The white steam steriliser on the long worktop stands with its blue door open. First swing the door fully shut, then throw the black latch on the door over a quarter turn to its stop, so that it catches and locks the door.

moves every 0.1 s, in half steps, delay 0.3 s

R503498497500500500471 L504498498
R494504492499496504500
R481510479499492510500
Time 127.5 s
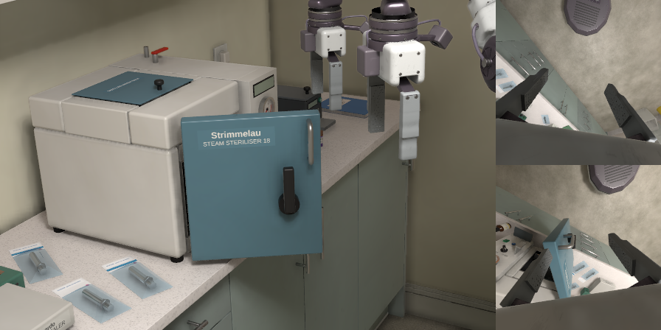C522 R528626630500600500523500403104e587540645 L541606514500600500523500403104e586519466

R463522466498486520500
R450532454497480527500 L503500497
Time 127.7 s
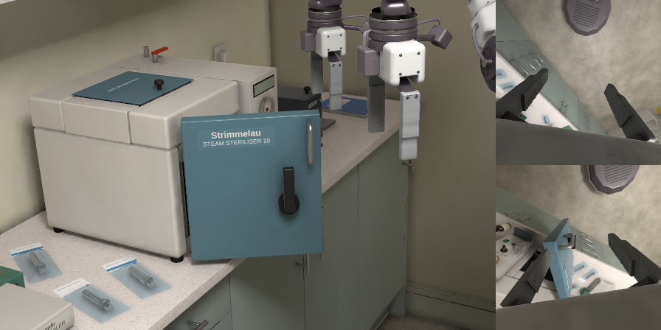C522 R528626630500600500523500403100e587540645 L541606514500600500523500403104e586519466

R440540444494476533500
R438542440493476534500
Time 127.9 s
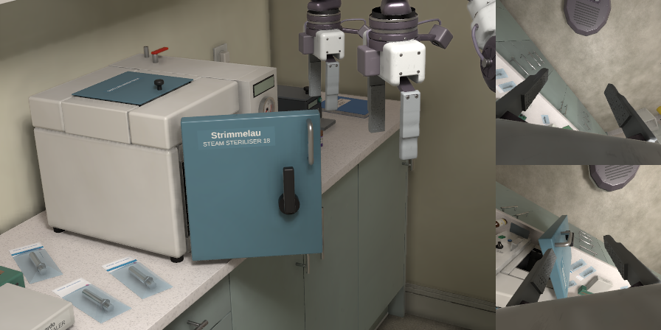C522 R526627628496600499526500403083e586541646 L541606514500600500523500403104e586519466

R437548436491478536500
R439552433490478537500
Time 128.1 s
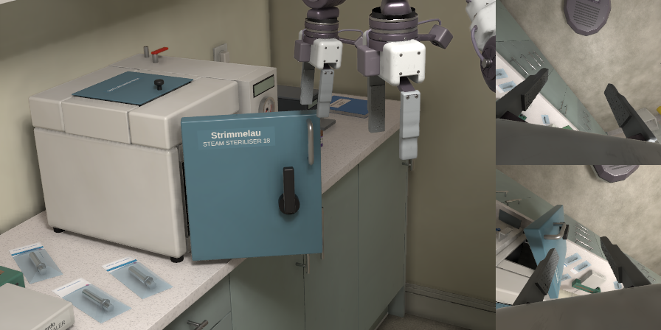C522 R520631624487599498533502405075e585544648 L541606514500600500523500403104e586519466

R439558430489480539500
R441564429486484539500
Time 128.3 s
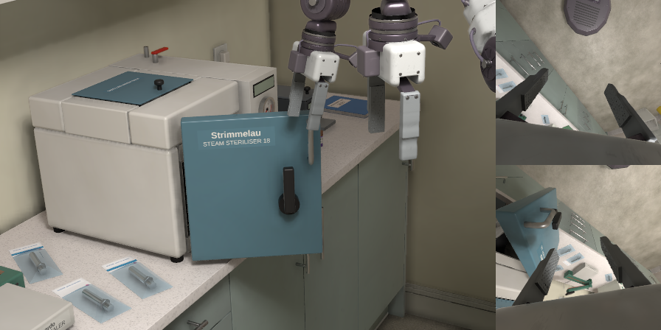C522 R514635618477597494540504408075e583548651 L541606514500600500523500403104e586519466

R446576428486488539500
R453586430483494539500
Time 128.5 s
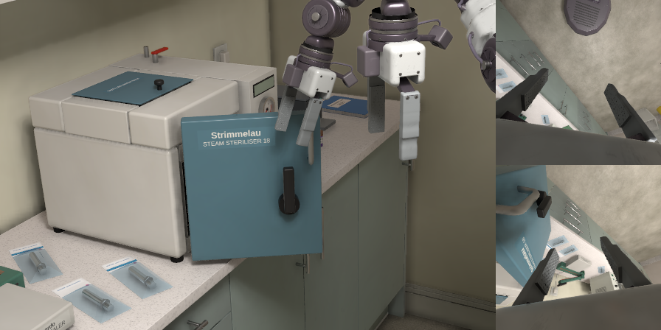C522 R508641612466593489545506411075e581554654 L541606514500600500523500403104e586519466

R471596437483500539500
R490602452482506537500
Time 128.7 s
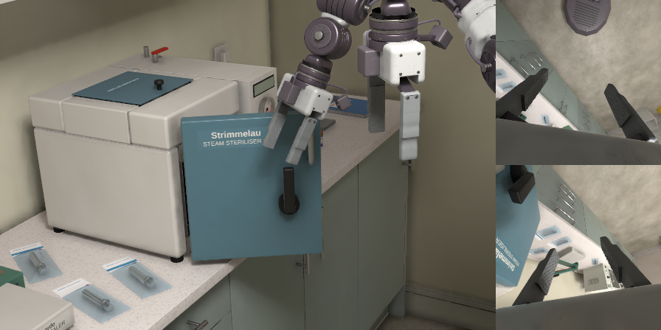C522 R502647605456588483549508413075e577562656 L541606514500600500523500403104e586519466

R512590473484510532500e555692532
R528568499488514525500e596702520 L506498500
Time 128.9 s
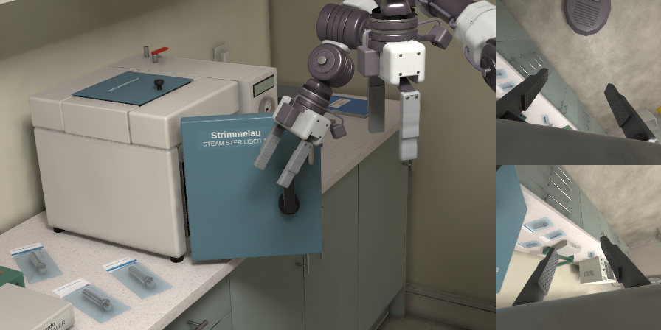C522 R497656599445581477550509414075e574572659 L541606514500600500523500403104e586519466

R536548517492516520500e622684507
R538540524492514517500e631658488
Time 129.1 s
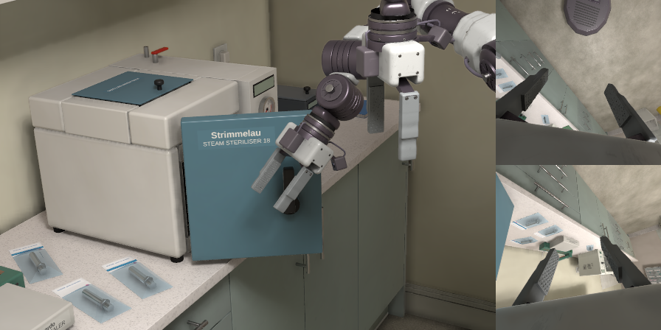C522 R496665595436573474547510412075e574587662 L541606514500600500523500403104e586519466

R544536532491518519500
R554532553491524522500
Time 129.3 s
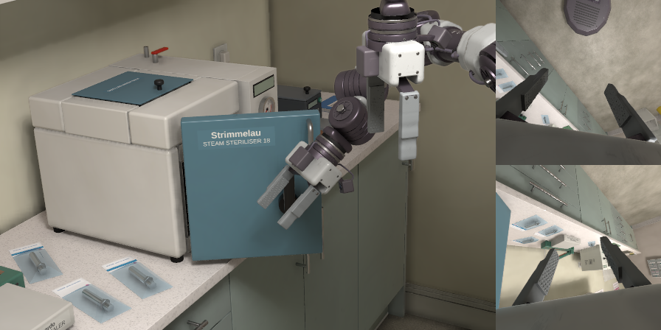C522 R499671595430567475542510410075e582606665 L541606514500600500523500403104e587519466

R559518574491532524500
R558504587494536524500
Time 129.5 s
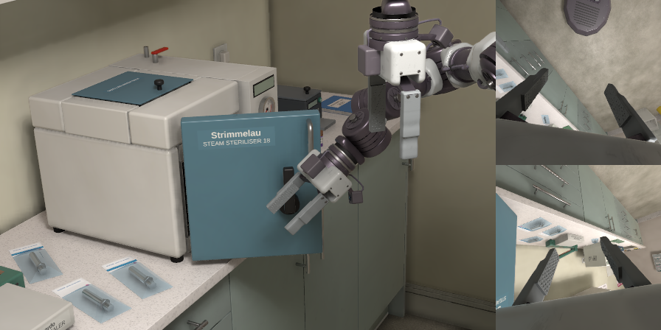C522 R502675597425562476537509408075e594621664 L542606514500600500523500403104e586519466

R550488587495536526500
R540480586498534523500
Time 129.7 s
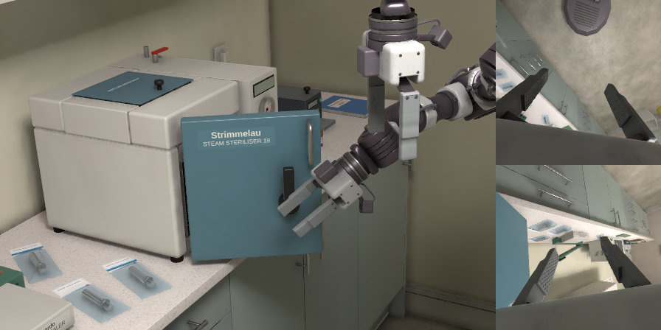C522 R507678603419556481528509404075e611635659 L541606514500600500523500403104e586519466

R530476574499530521500
R521478560501524517500
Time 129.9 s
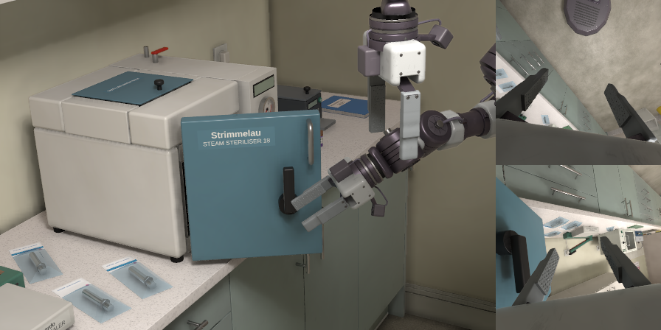C522 R513678612413549490516508402075e629644651 L542606514500600500523500403104e586519466

R513486536500516511500
hold
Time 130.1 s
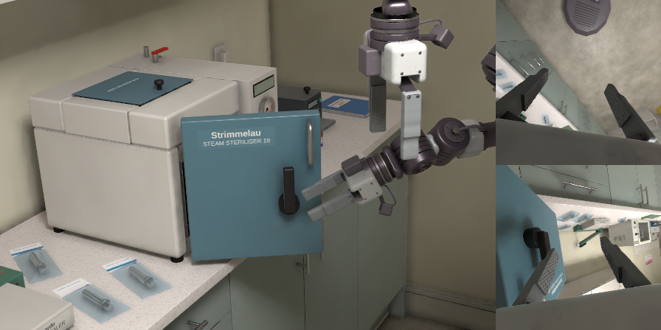C522 R516676620409542499505508400075e641648643 L542606514500600500523500403104e586519466

hold
R503496497
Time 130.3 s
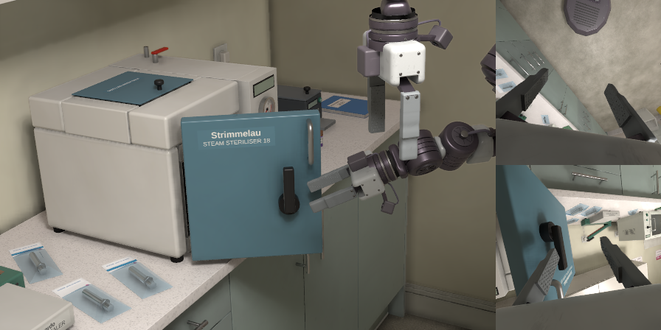C522 R518674625408538506497508400075e646651637 L541606514500600500523500403104e586519466

hold
R502496504
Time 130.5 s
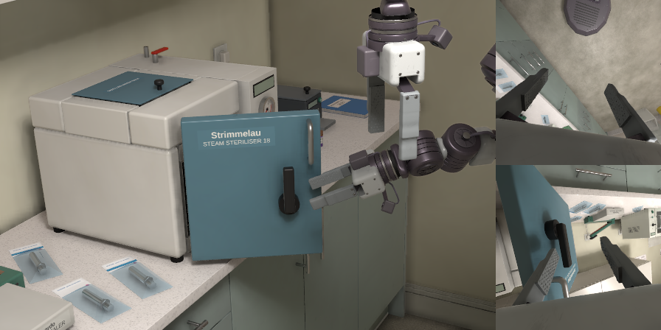C522 R518674626407537508495508400075e648652635 L541606514500600500523500403104e586519466

R501498520
R500498541
R500498562500502500500
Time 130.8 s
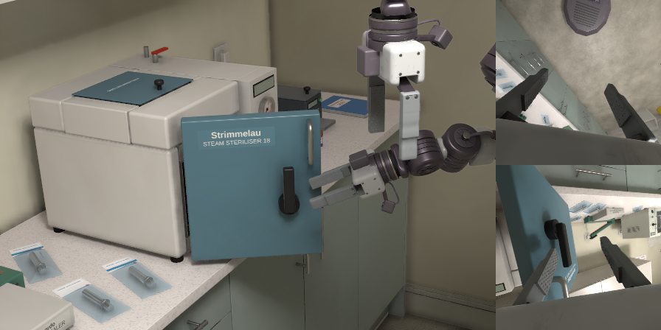C522 R518674626407537508495508400075e648652634 L541606514500600500523500403104e586519466

R495498579499506504500
R485498598499512510500
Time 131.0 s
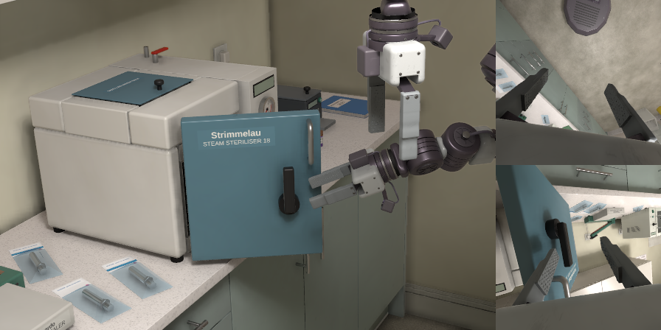C522 R518674628407537508495508400075e648651635 L541606514500600500523500403104e586519466

R473496606499516516500
R460494610498524520500e463534496
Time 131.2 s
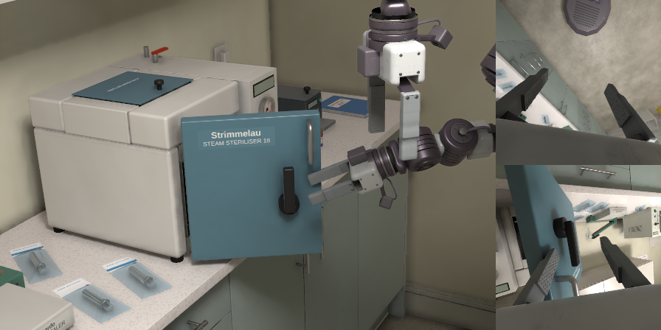C522 R518674633407537508495508400074e648647639 L541606514500600500523500403104e586519466

R450494609499528524500
R443494603501532525500
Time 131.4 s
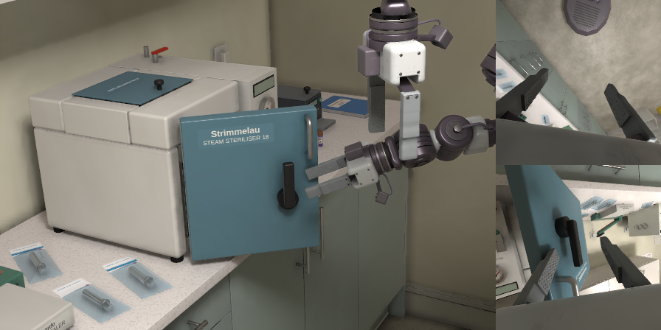C522 R517674642407534510492507401075e647646640 L541606514500600500523500403104e586519466

R438496593501530525500
R437496580502530524500
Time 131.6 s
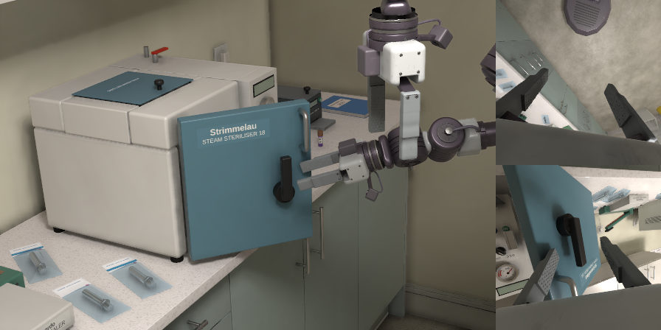C522 R513674652406529516485506401075e644649640 L541606514500600500523500403104e586519466

R439496572504526523500
R443496559503524517500
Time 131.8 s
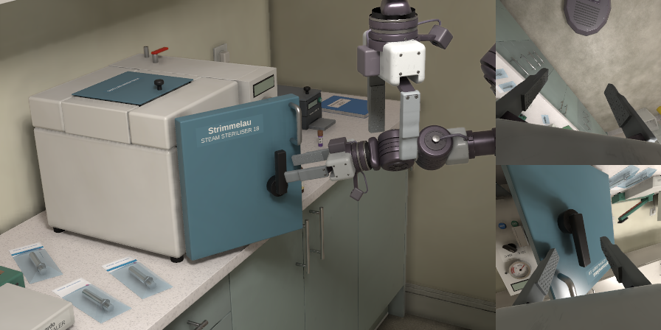C522 R507673663406521526475505403075e638655638 L541606514500600500523500403104e586519466

R445496550503520514500
R451496541503516511500
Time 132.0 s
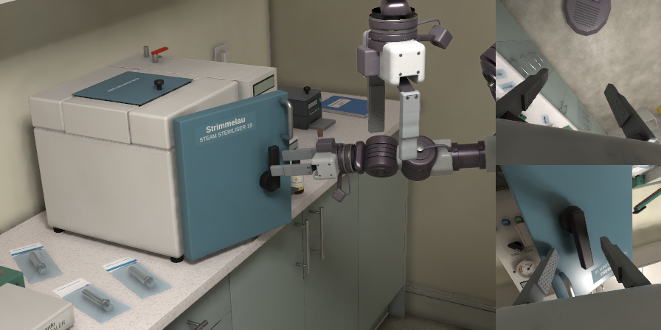C522 R501673671407513535465502406075e630661635 L541606514500600500523500403104e586519466

R456496533503512508500
R464496527503508506500
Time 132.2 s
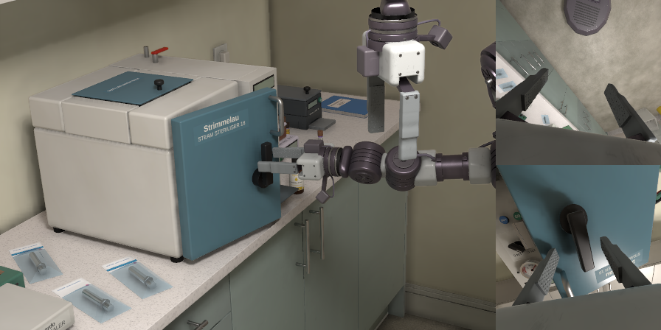C522 R495673678410507542458501409075e622666633 L541606514500600500523500403104e586519466

R470496521
R474498517
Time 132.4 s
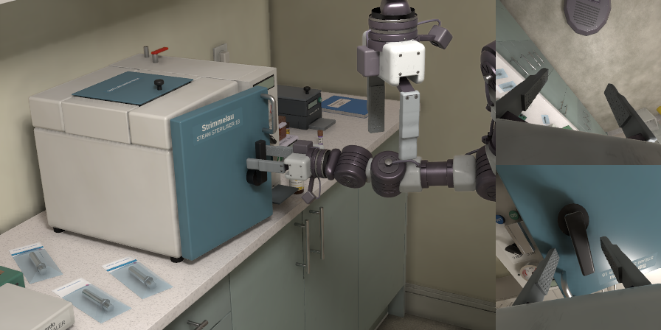C522 R490673682412503547453500412075e615669631 L541606514500600500523500403104e586519466

R475496515500502500500
R472496515
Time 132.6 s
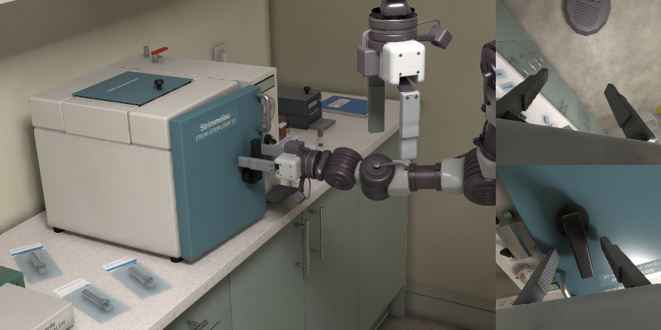C522 R486673685413500550450500413075e609669630 L541606514500600500523500403104e586519466

R463496520
R456496524
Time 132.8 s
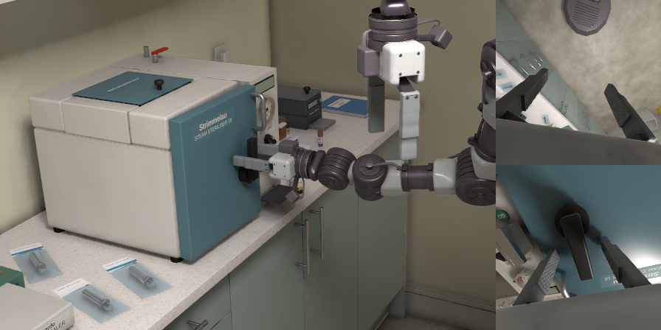C522 R484673687414500550450500414075e606669631 L541606514500600500523500403104e586519466

R453496527
R456496524
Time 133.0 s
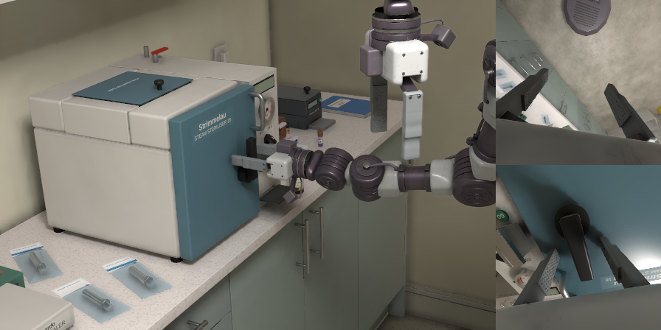C522 R483673687415500552448500415074e603670630 L542605513500600500523500403104e586519466

R460496523
R467496518
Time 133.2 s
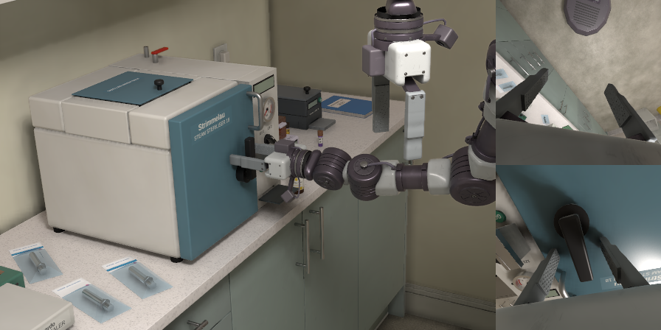C522 R482673688414500551449500414073e602669631 L543605513500600500523500403104e586519466

R476496511
R487496505
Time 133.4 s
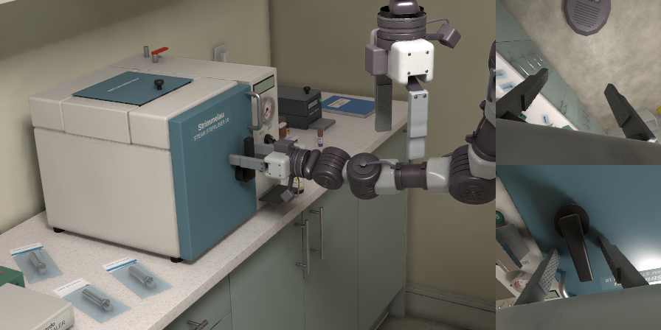C522 R481673688414500551449500414072e601669631 L544605513499600500523500403104e586519467

R496496499
R504496496
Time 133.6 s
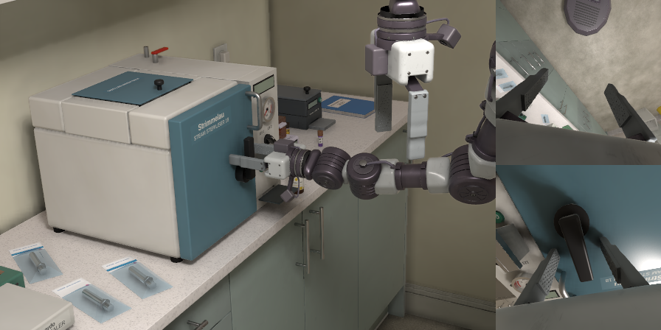C522 R481673688414500551449500414072e601669631 L543605513500600500523500403104e586519467

R507496493
R510496493
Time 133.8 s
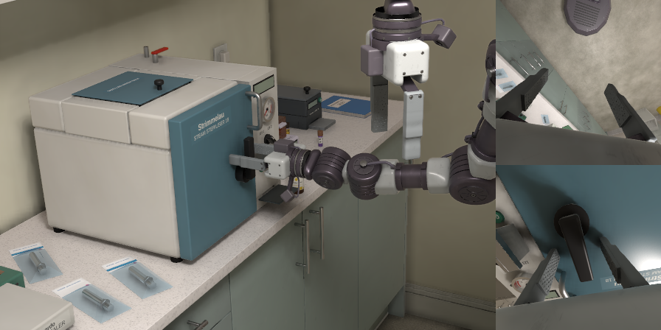C522 R481673688414500551449500414072e602669631 L542606513500600500523500403104e586519467

hold
hold
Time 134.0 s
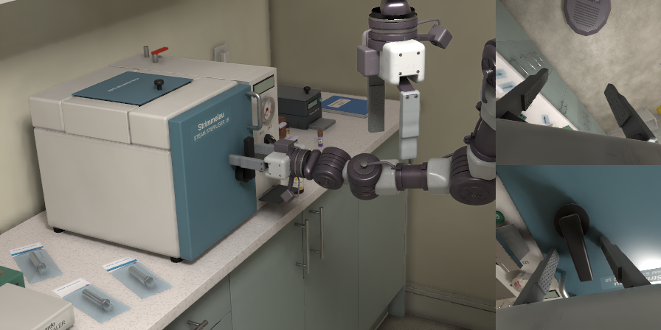C522 R481673688414500551449500414074e603669631 L541606514500600500523500403104e586519467

hold
hold
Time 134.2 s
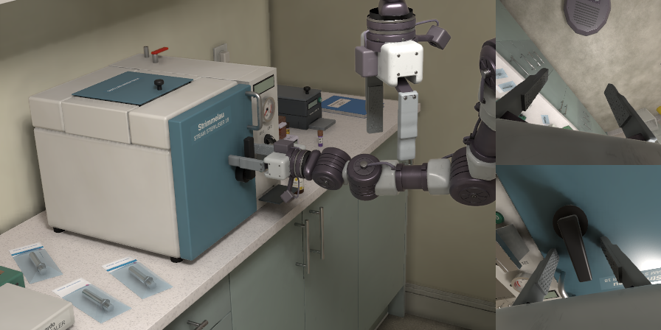C522 R481673687414500551449500414075e604669631 L541606514500600500523500403104e586519466

hold
hold
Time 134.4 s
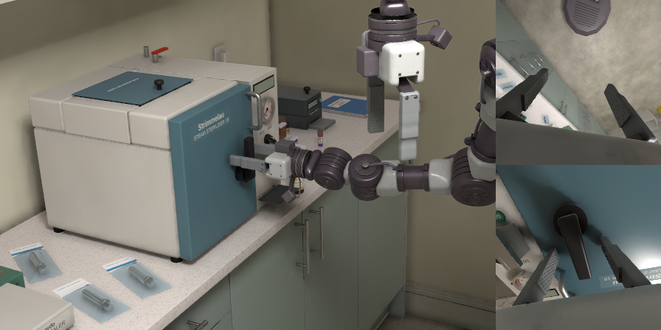C522 R482673687414500551449500414075e604669630 L541606514500600500523500403104e586519466

R498496496
hold
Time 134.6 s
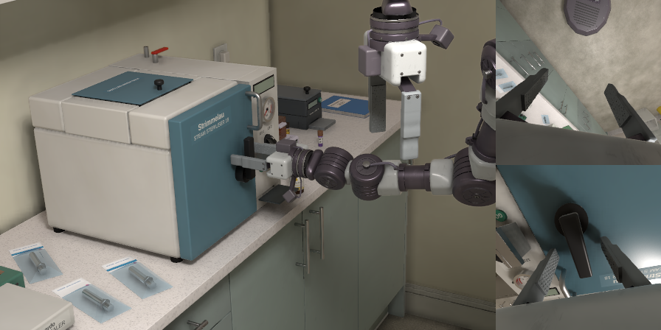C522 R483673687414500551449500414075e605669630 L542606514500600500523500403104e587519466

hold
hold
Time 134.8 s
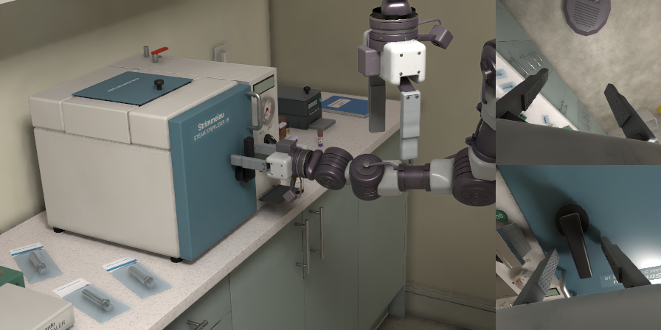C522 R483673687414500551449500414075e605669630 L541606514500600500522500403104e586519466

R503496500500500500460
R503498500500500500460
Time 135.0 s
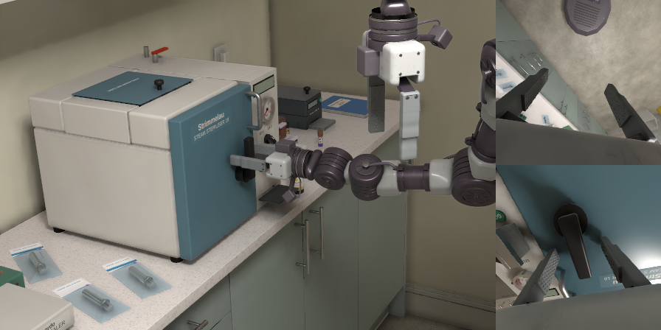C522 R482673687414500551449500414075e604670630 L541606514500600500523500403104e586519466

R503498500500500500460
R503498497500500500460
R503496497500500500460
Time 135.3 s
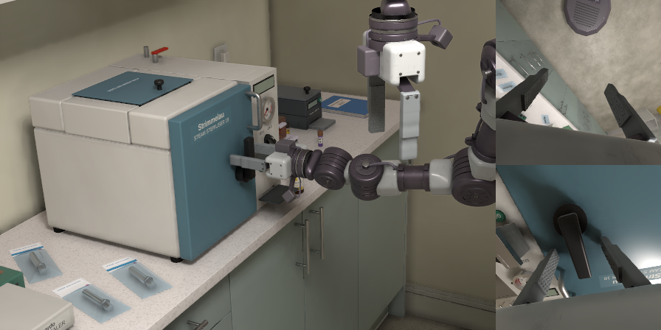C522 R482673687414500551449500414075e604669630 L541606514500600500523500403104e586519466

R503496497500500500460
R504498498500500500460
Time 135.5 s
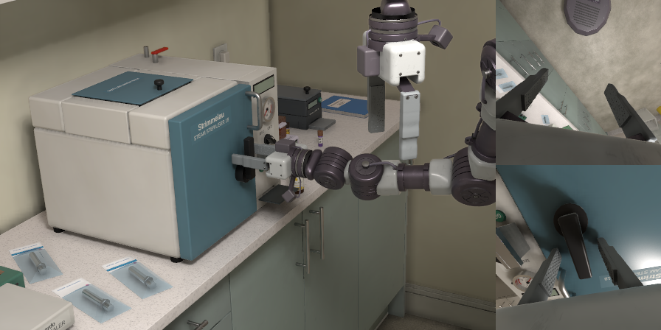C522 R482673687414500551449500414061e604669630 L541606514500600500523500403104e586519466

R503498500501500501466
hold
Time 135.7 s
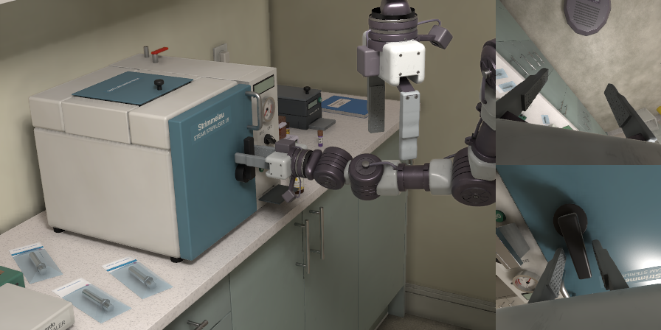C522 R482673687414500551449500414043e604669630 L541606514500600500523500403104e586519466

hold
R504498501500500500500
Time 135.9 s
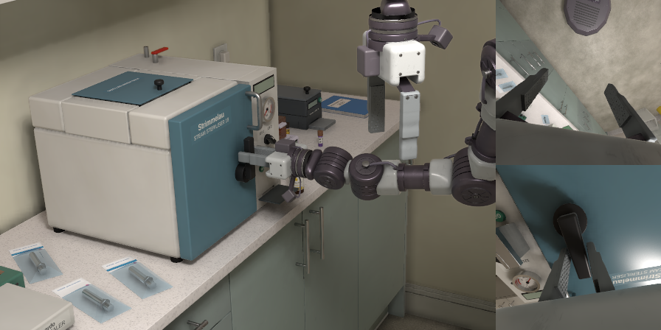C522 R482673687414500551449500414025e604669630 L541606514500600500523500403104e586519466

hold
R504498501499500501500
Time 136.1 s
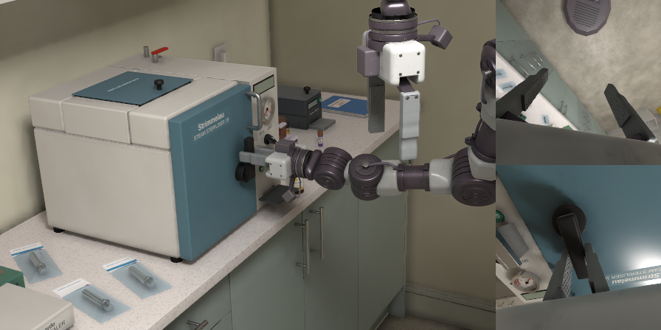C522 R482673687414500551449500414022e604669630 L541606514500600500523500403104e586519466

R506498503492500506500
R506498505483500509500
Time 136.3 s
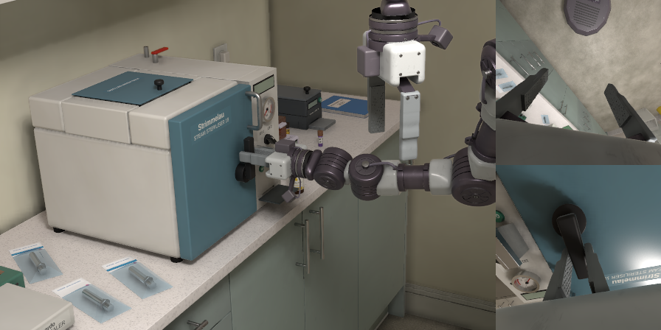C522 R482673687414500551449500414022e604669630 L541606514500600500523500403104e586519466

R509498511470500518500e498502496
R513500518458500524500
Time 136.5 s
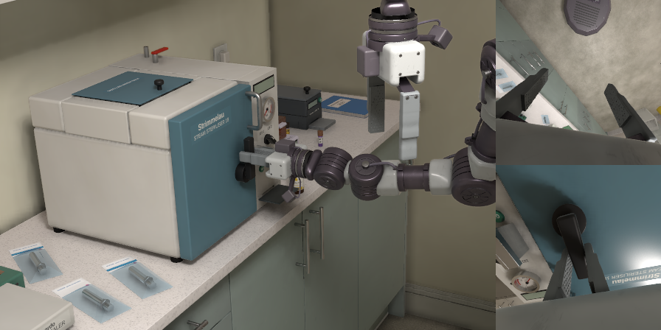C522 R482673687414500551449500414022e604669630 L541606514500600500523500403104e586519466

R515502522453500527500
R516504523453500527500
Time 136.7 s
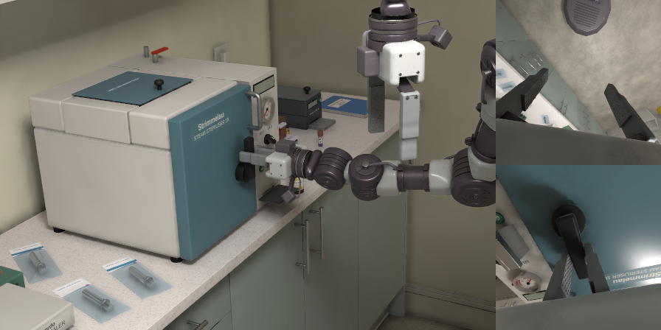C522 R482673687414500550450496414023e604670630 L541606513500600500523500403104e586519466

R516506523453500527500
R516508523453500527500
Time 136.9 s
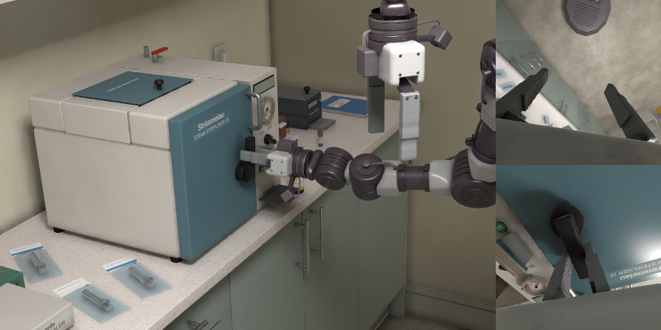C522 R483673688414500550450483415023e604670630 L541606513500600500523500403104e586519466

R516512523453500527500
R515514522453500527500
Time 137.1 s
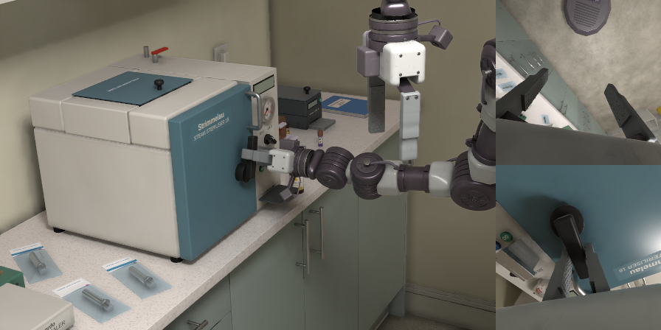C522 R484673689414500550452468418023e604671628 L541606513500600500523500403104e586519466

R516516521454500526500
R515518519454500526500
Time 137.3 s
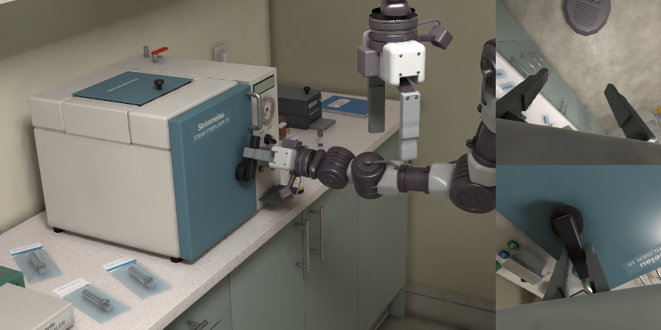C522 R484674691414500550455454423023e604672627 L541606513500600500523500403104e586519466

R513520518453500527500
R513520518453500527500
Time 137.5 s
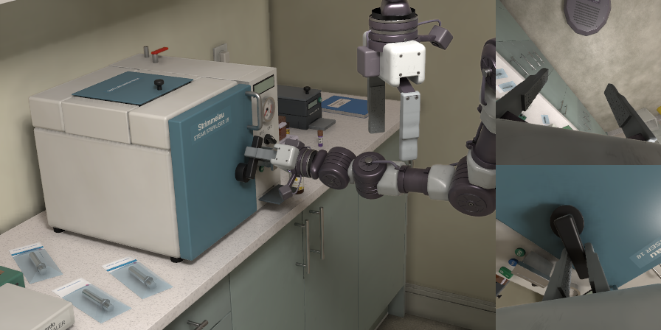C522 R485675692414500550459441430023e603672626 L541606513500600500523500403104e586519466

R513522515453500527500
R512524514454500526500
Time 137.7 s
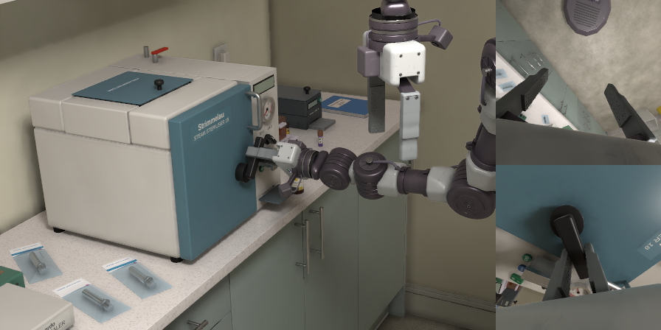C522 R486676693414500550464430438023e602673625 L541606513500600500523500403104e586519466

R510524512454500526500
R509526511453500527500
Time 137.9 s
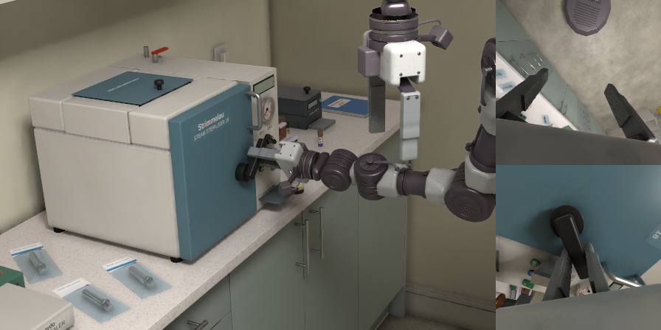C522 R487677694414500551470420448023e601674623 L541606513500600500523500403104e586519466

R509528508451500526500
R507528507451500526500
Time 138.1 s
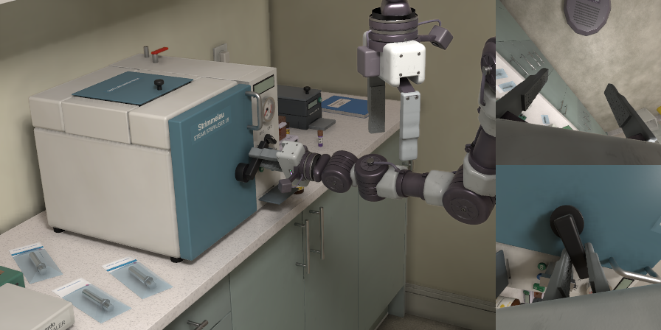C522 R487678695414500551476413458023e600675622 L541606513500600500523500403104e586519466

R507528504453500527500
R506528503454500526500
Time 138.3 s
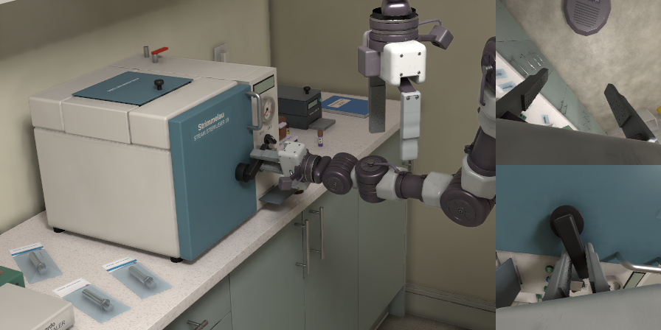C522 R487680696414500551483406470023e599675620 L542606513500600500523500403104e586519466

R504526501458500524500
R503524500463500520500
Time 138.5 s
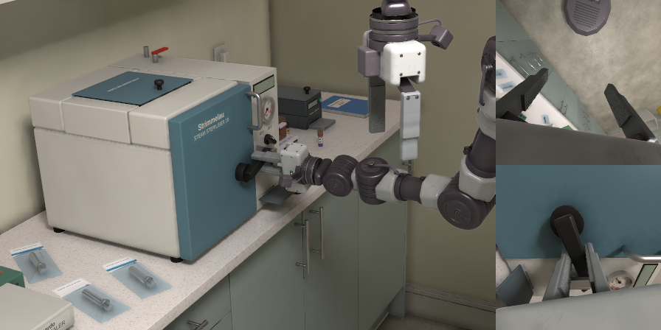C522 R488681696414500551490402482023e598676619 L541606513500600500523500403104e586519466

R504520498472500515500
R503516497479500511500
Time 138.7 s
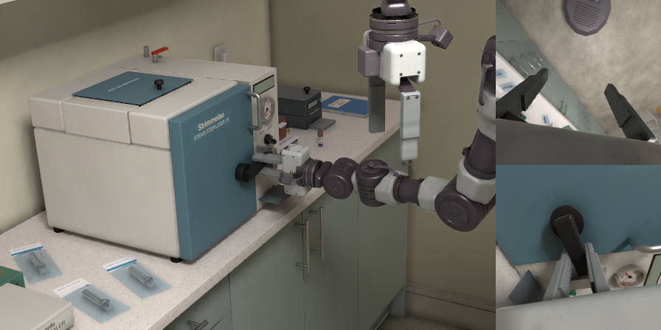C522 R488683697414500551497400494023e596676618 L541606513500600500523500403104e586519466

R503514497
hold
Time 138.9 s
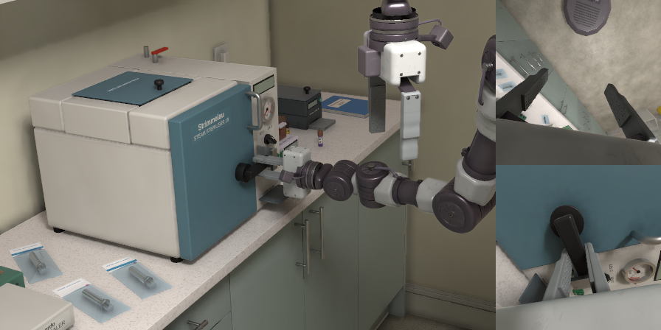C522 R488684697414500551502400503023e595677617 L542606513500600500523500403104e586519466

hold
R503508497496500502540
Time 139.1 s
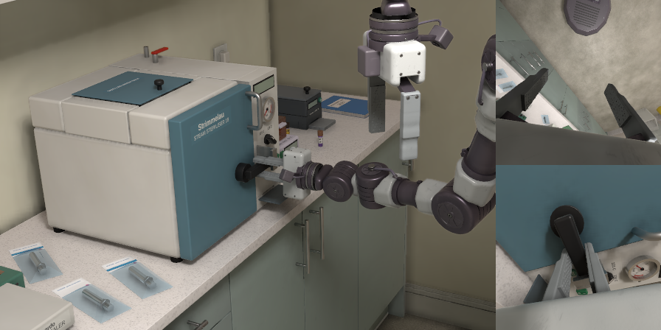C522 R488684697414500551504400506023e594677616 L541606514500600500523500403104e586519466

R504504498501500499540
R507500495503500497540
R515492492503500500540
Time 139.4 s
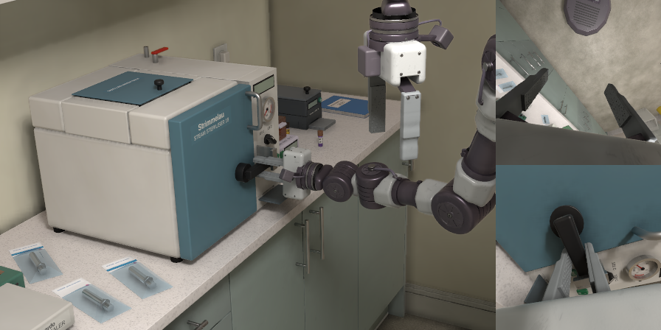C522 R488684697414500551504400506024e594677616 L542606513500600500523500403104e586519466

R533492479500500500540
R553492467500500500540
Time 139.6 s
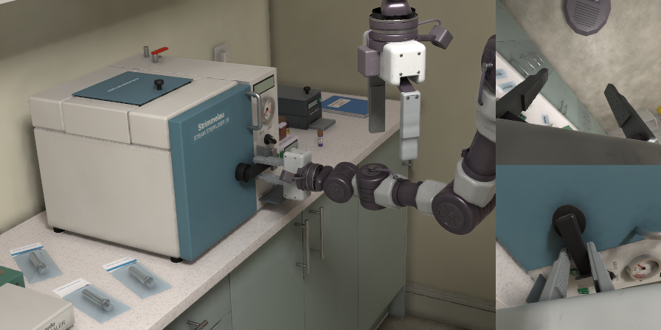C522 R488685697414500551503400506033e595677616 L541606514500600500523500403104e586519466

R569494458500500500540
R578496455501500501537e576514462
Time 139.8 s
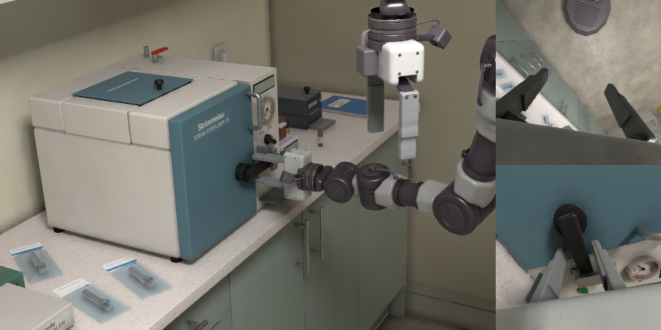C522 R489685696414501551502400505050e596678615 L541606514500600500523500403104e586519466

R576498456e575510463
R571498459e567506464
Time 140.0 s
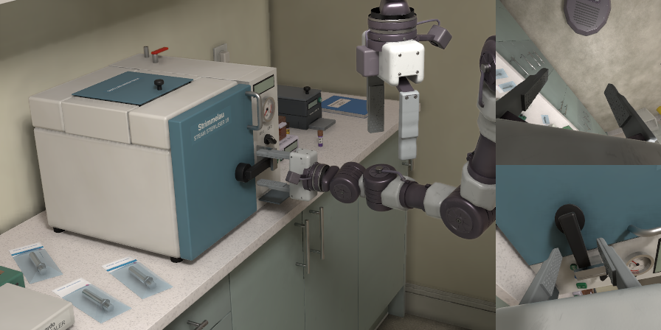C522 R493685694414501551502400505068e600679612 L541606514500600500523500403104e586519466

R554498468e546504469
R536498479e530502479
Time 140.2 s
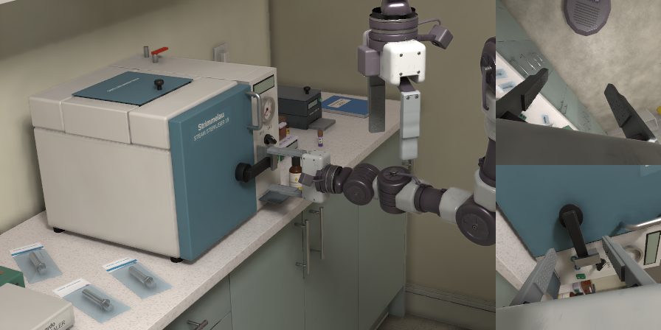C522 R500684690414501551502400505085e607681608 L541606514500600500523500403104e586519466

R518498489e514500491
Re504500498
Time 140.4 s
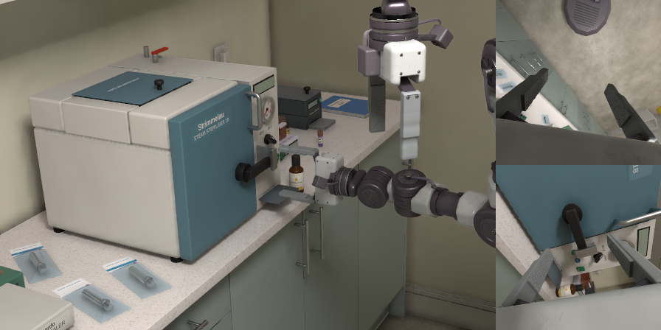C522 R507685686414500551502400504103e614681605 L542606514500600500523500403104e586519466

hold
hold
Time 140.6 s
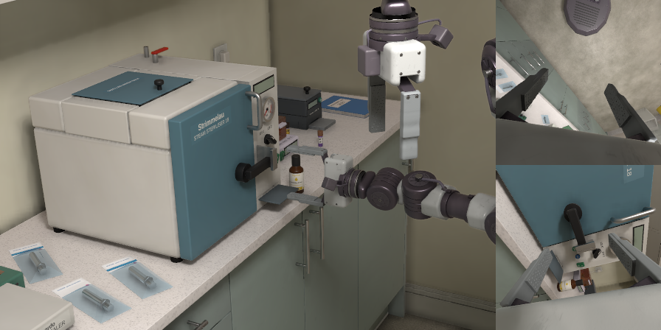C522 R511685683414500551502400504104e618682602 L541606514500600500523500403104e586519466

R503496497
R503496497
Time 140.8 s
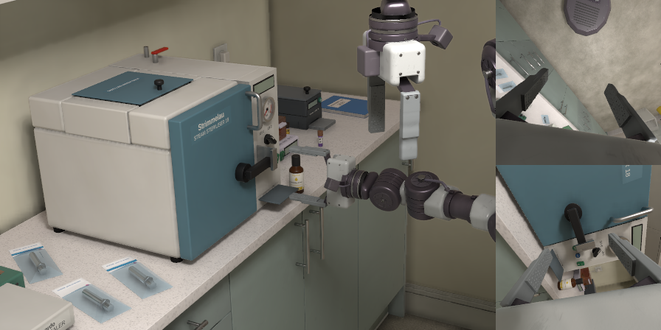C522 R512685683414500551502400504104e619682602 L541606514500600500523500403104e586519466

hold
hold
hold
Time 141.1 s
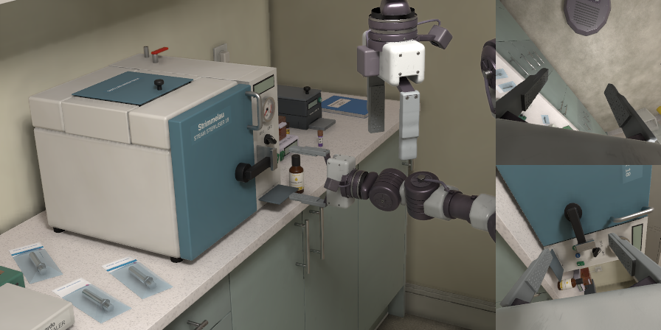C522 R512685683414500551502400504104e619682602 L541606514500600500523500403104e586519466

hold
hold
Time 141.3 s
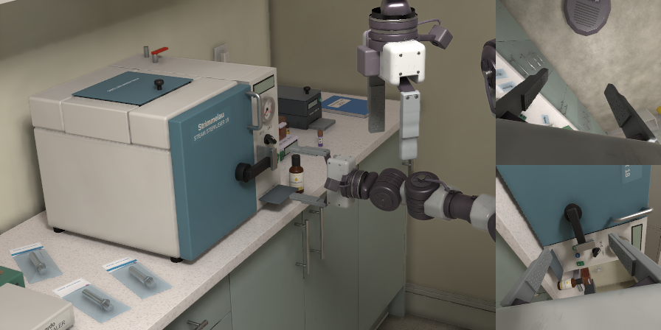C522 R512685683414500551502400504104e619682602 L541606514500600500523500403104e586519466

hold
hold
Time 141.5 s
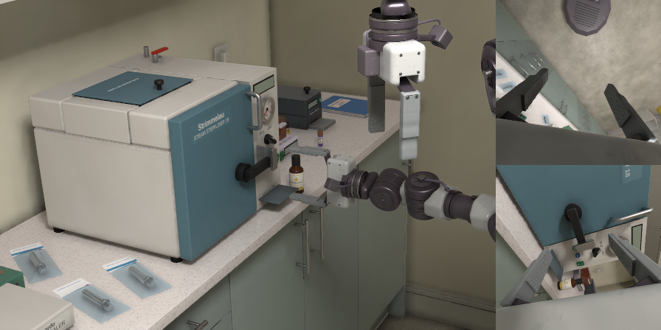C522 R512685683414500551502400504104e619682602 L541606514500600500523500403104e586519466

hold
hold
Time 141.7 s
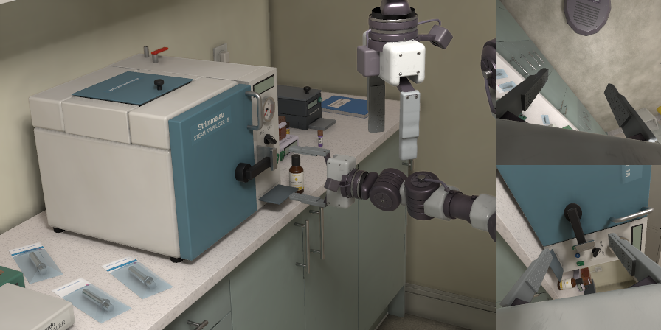C522 R512685683414500551502400504104e619682602 L541606514500600500523500403104e586519466

hold
hold
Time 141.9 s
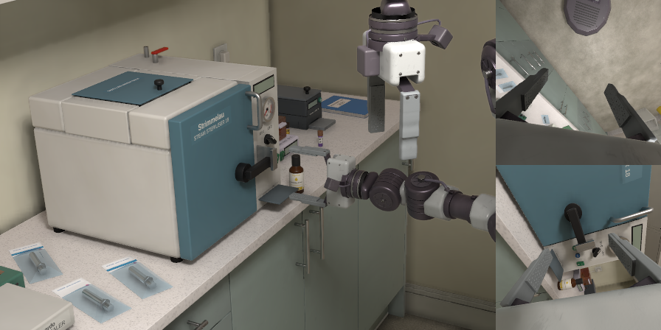C522 R512685683414500551502400504104e619682602 L541606514500600500523500403104e586519466

done
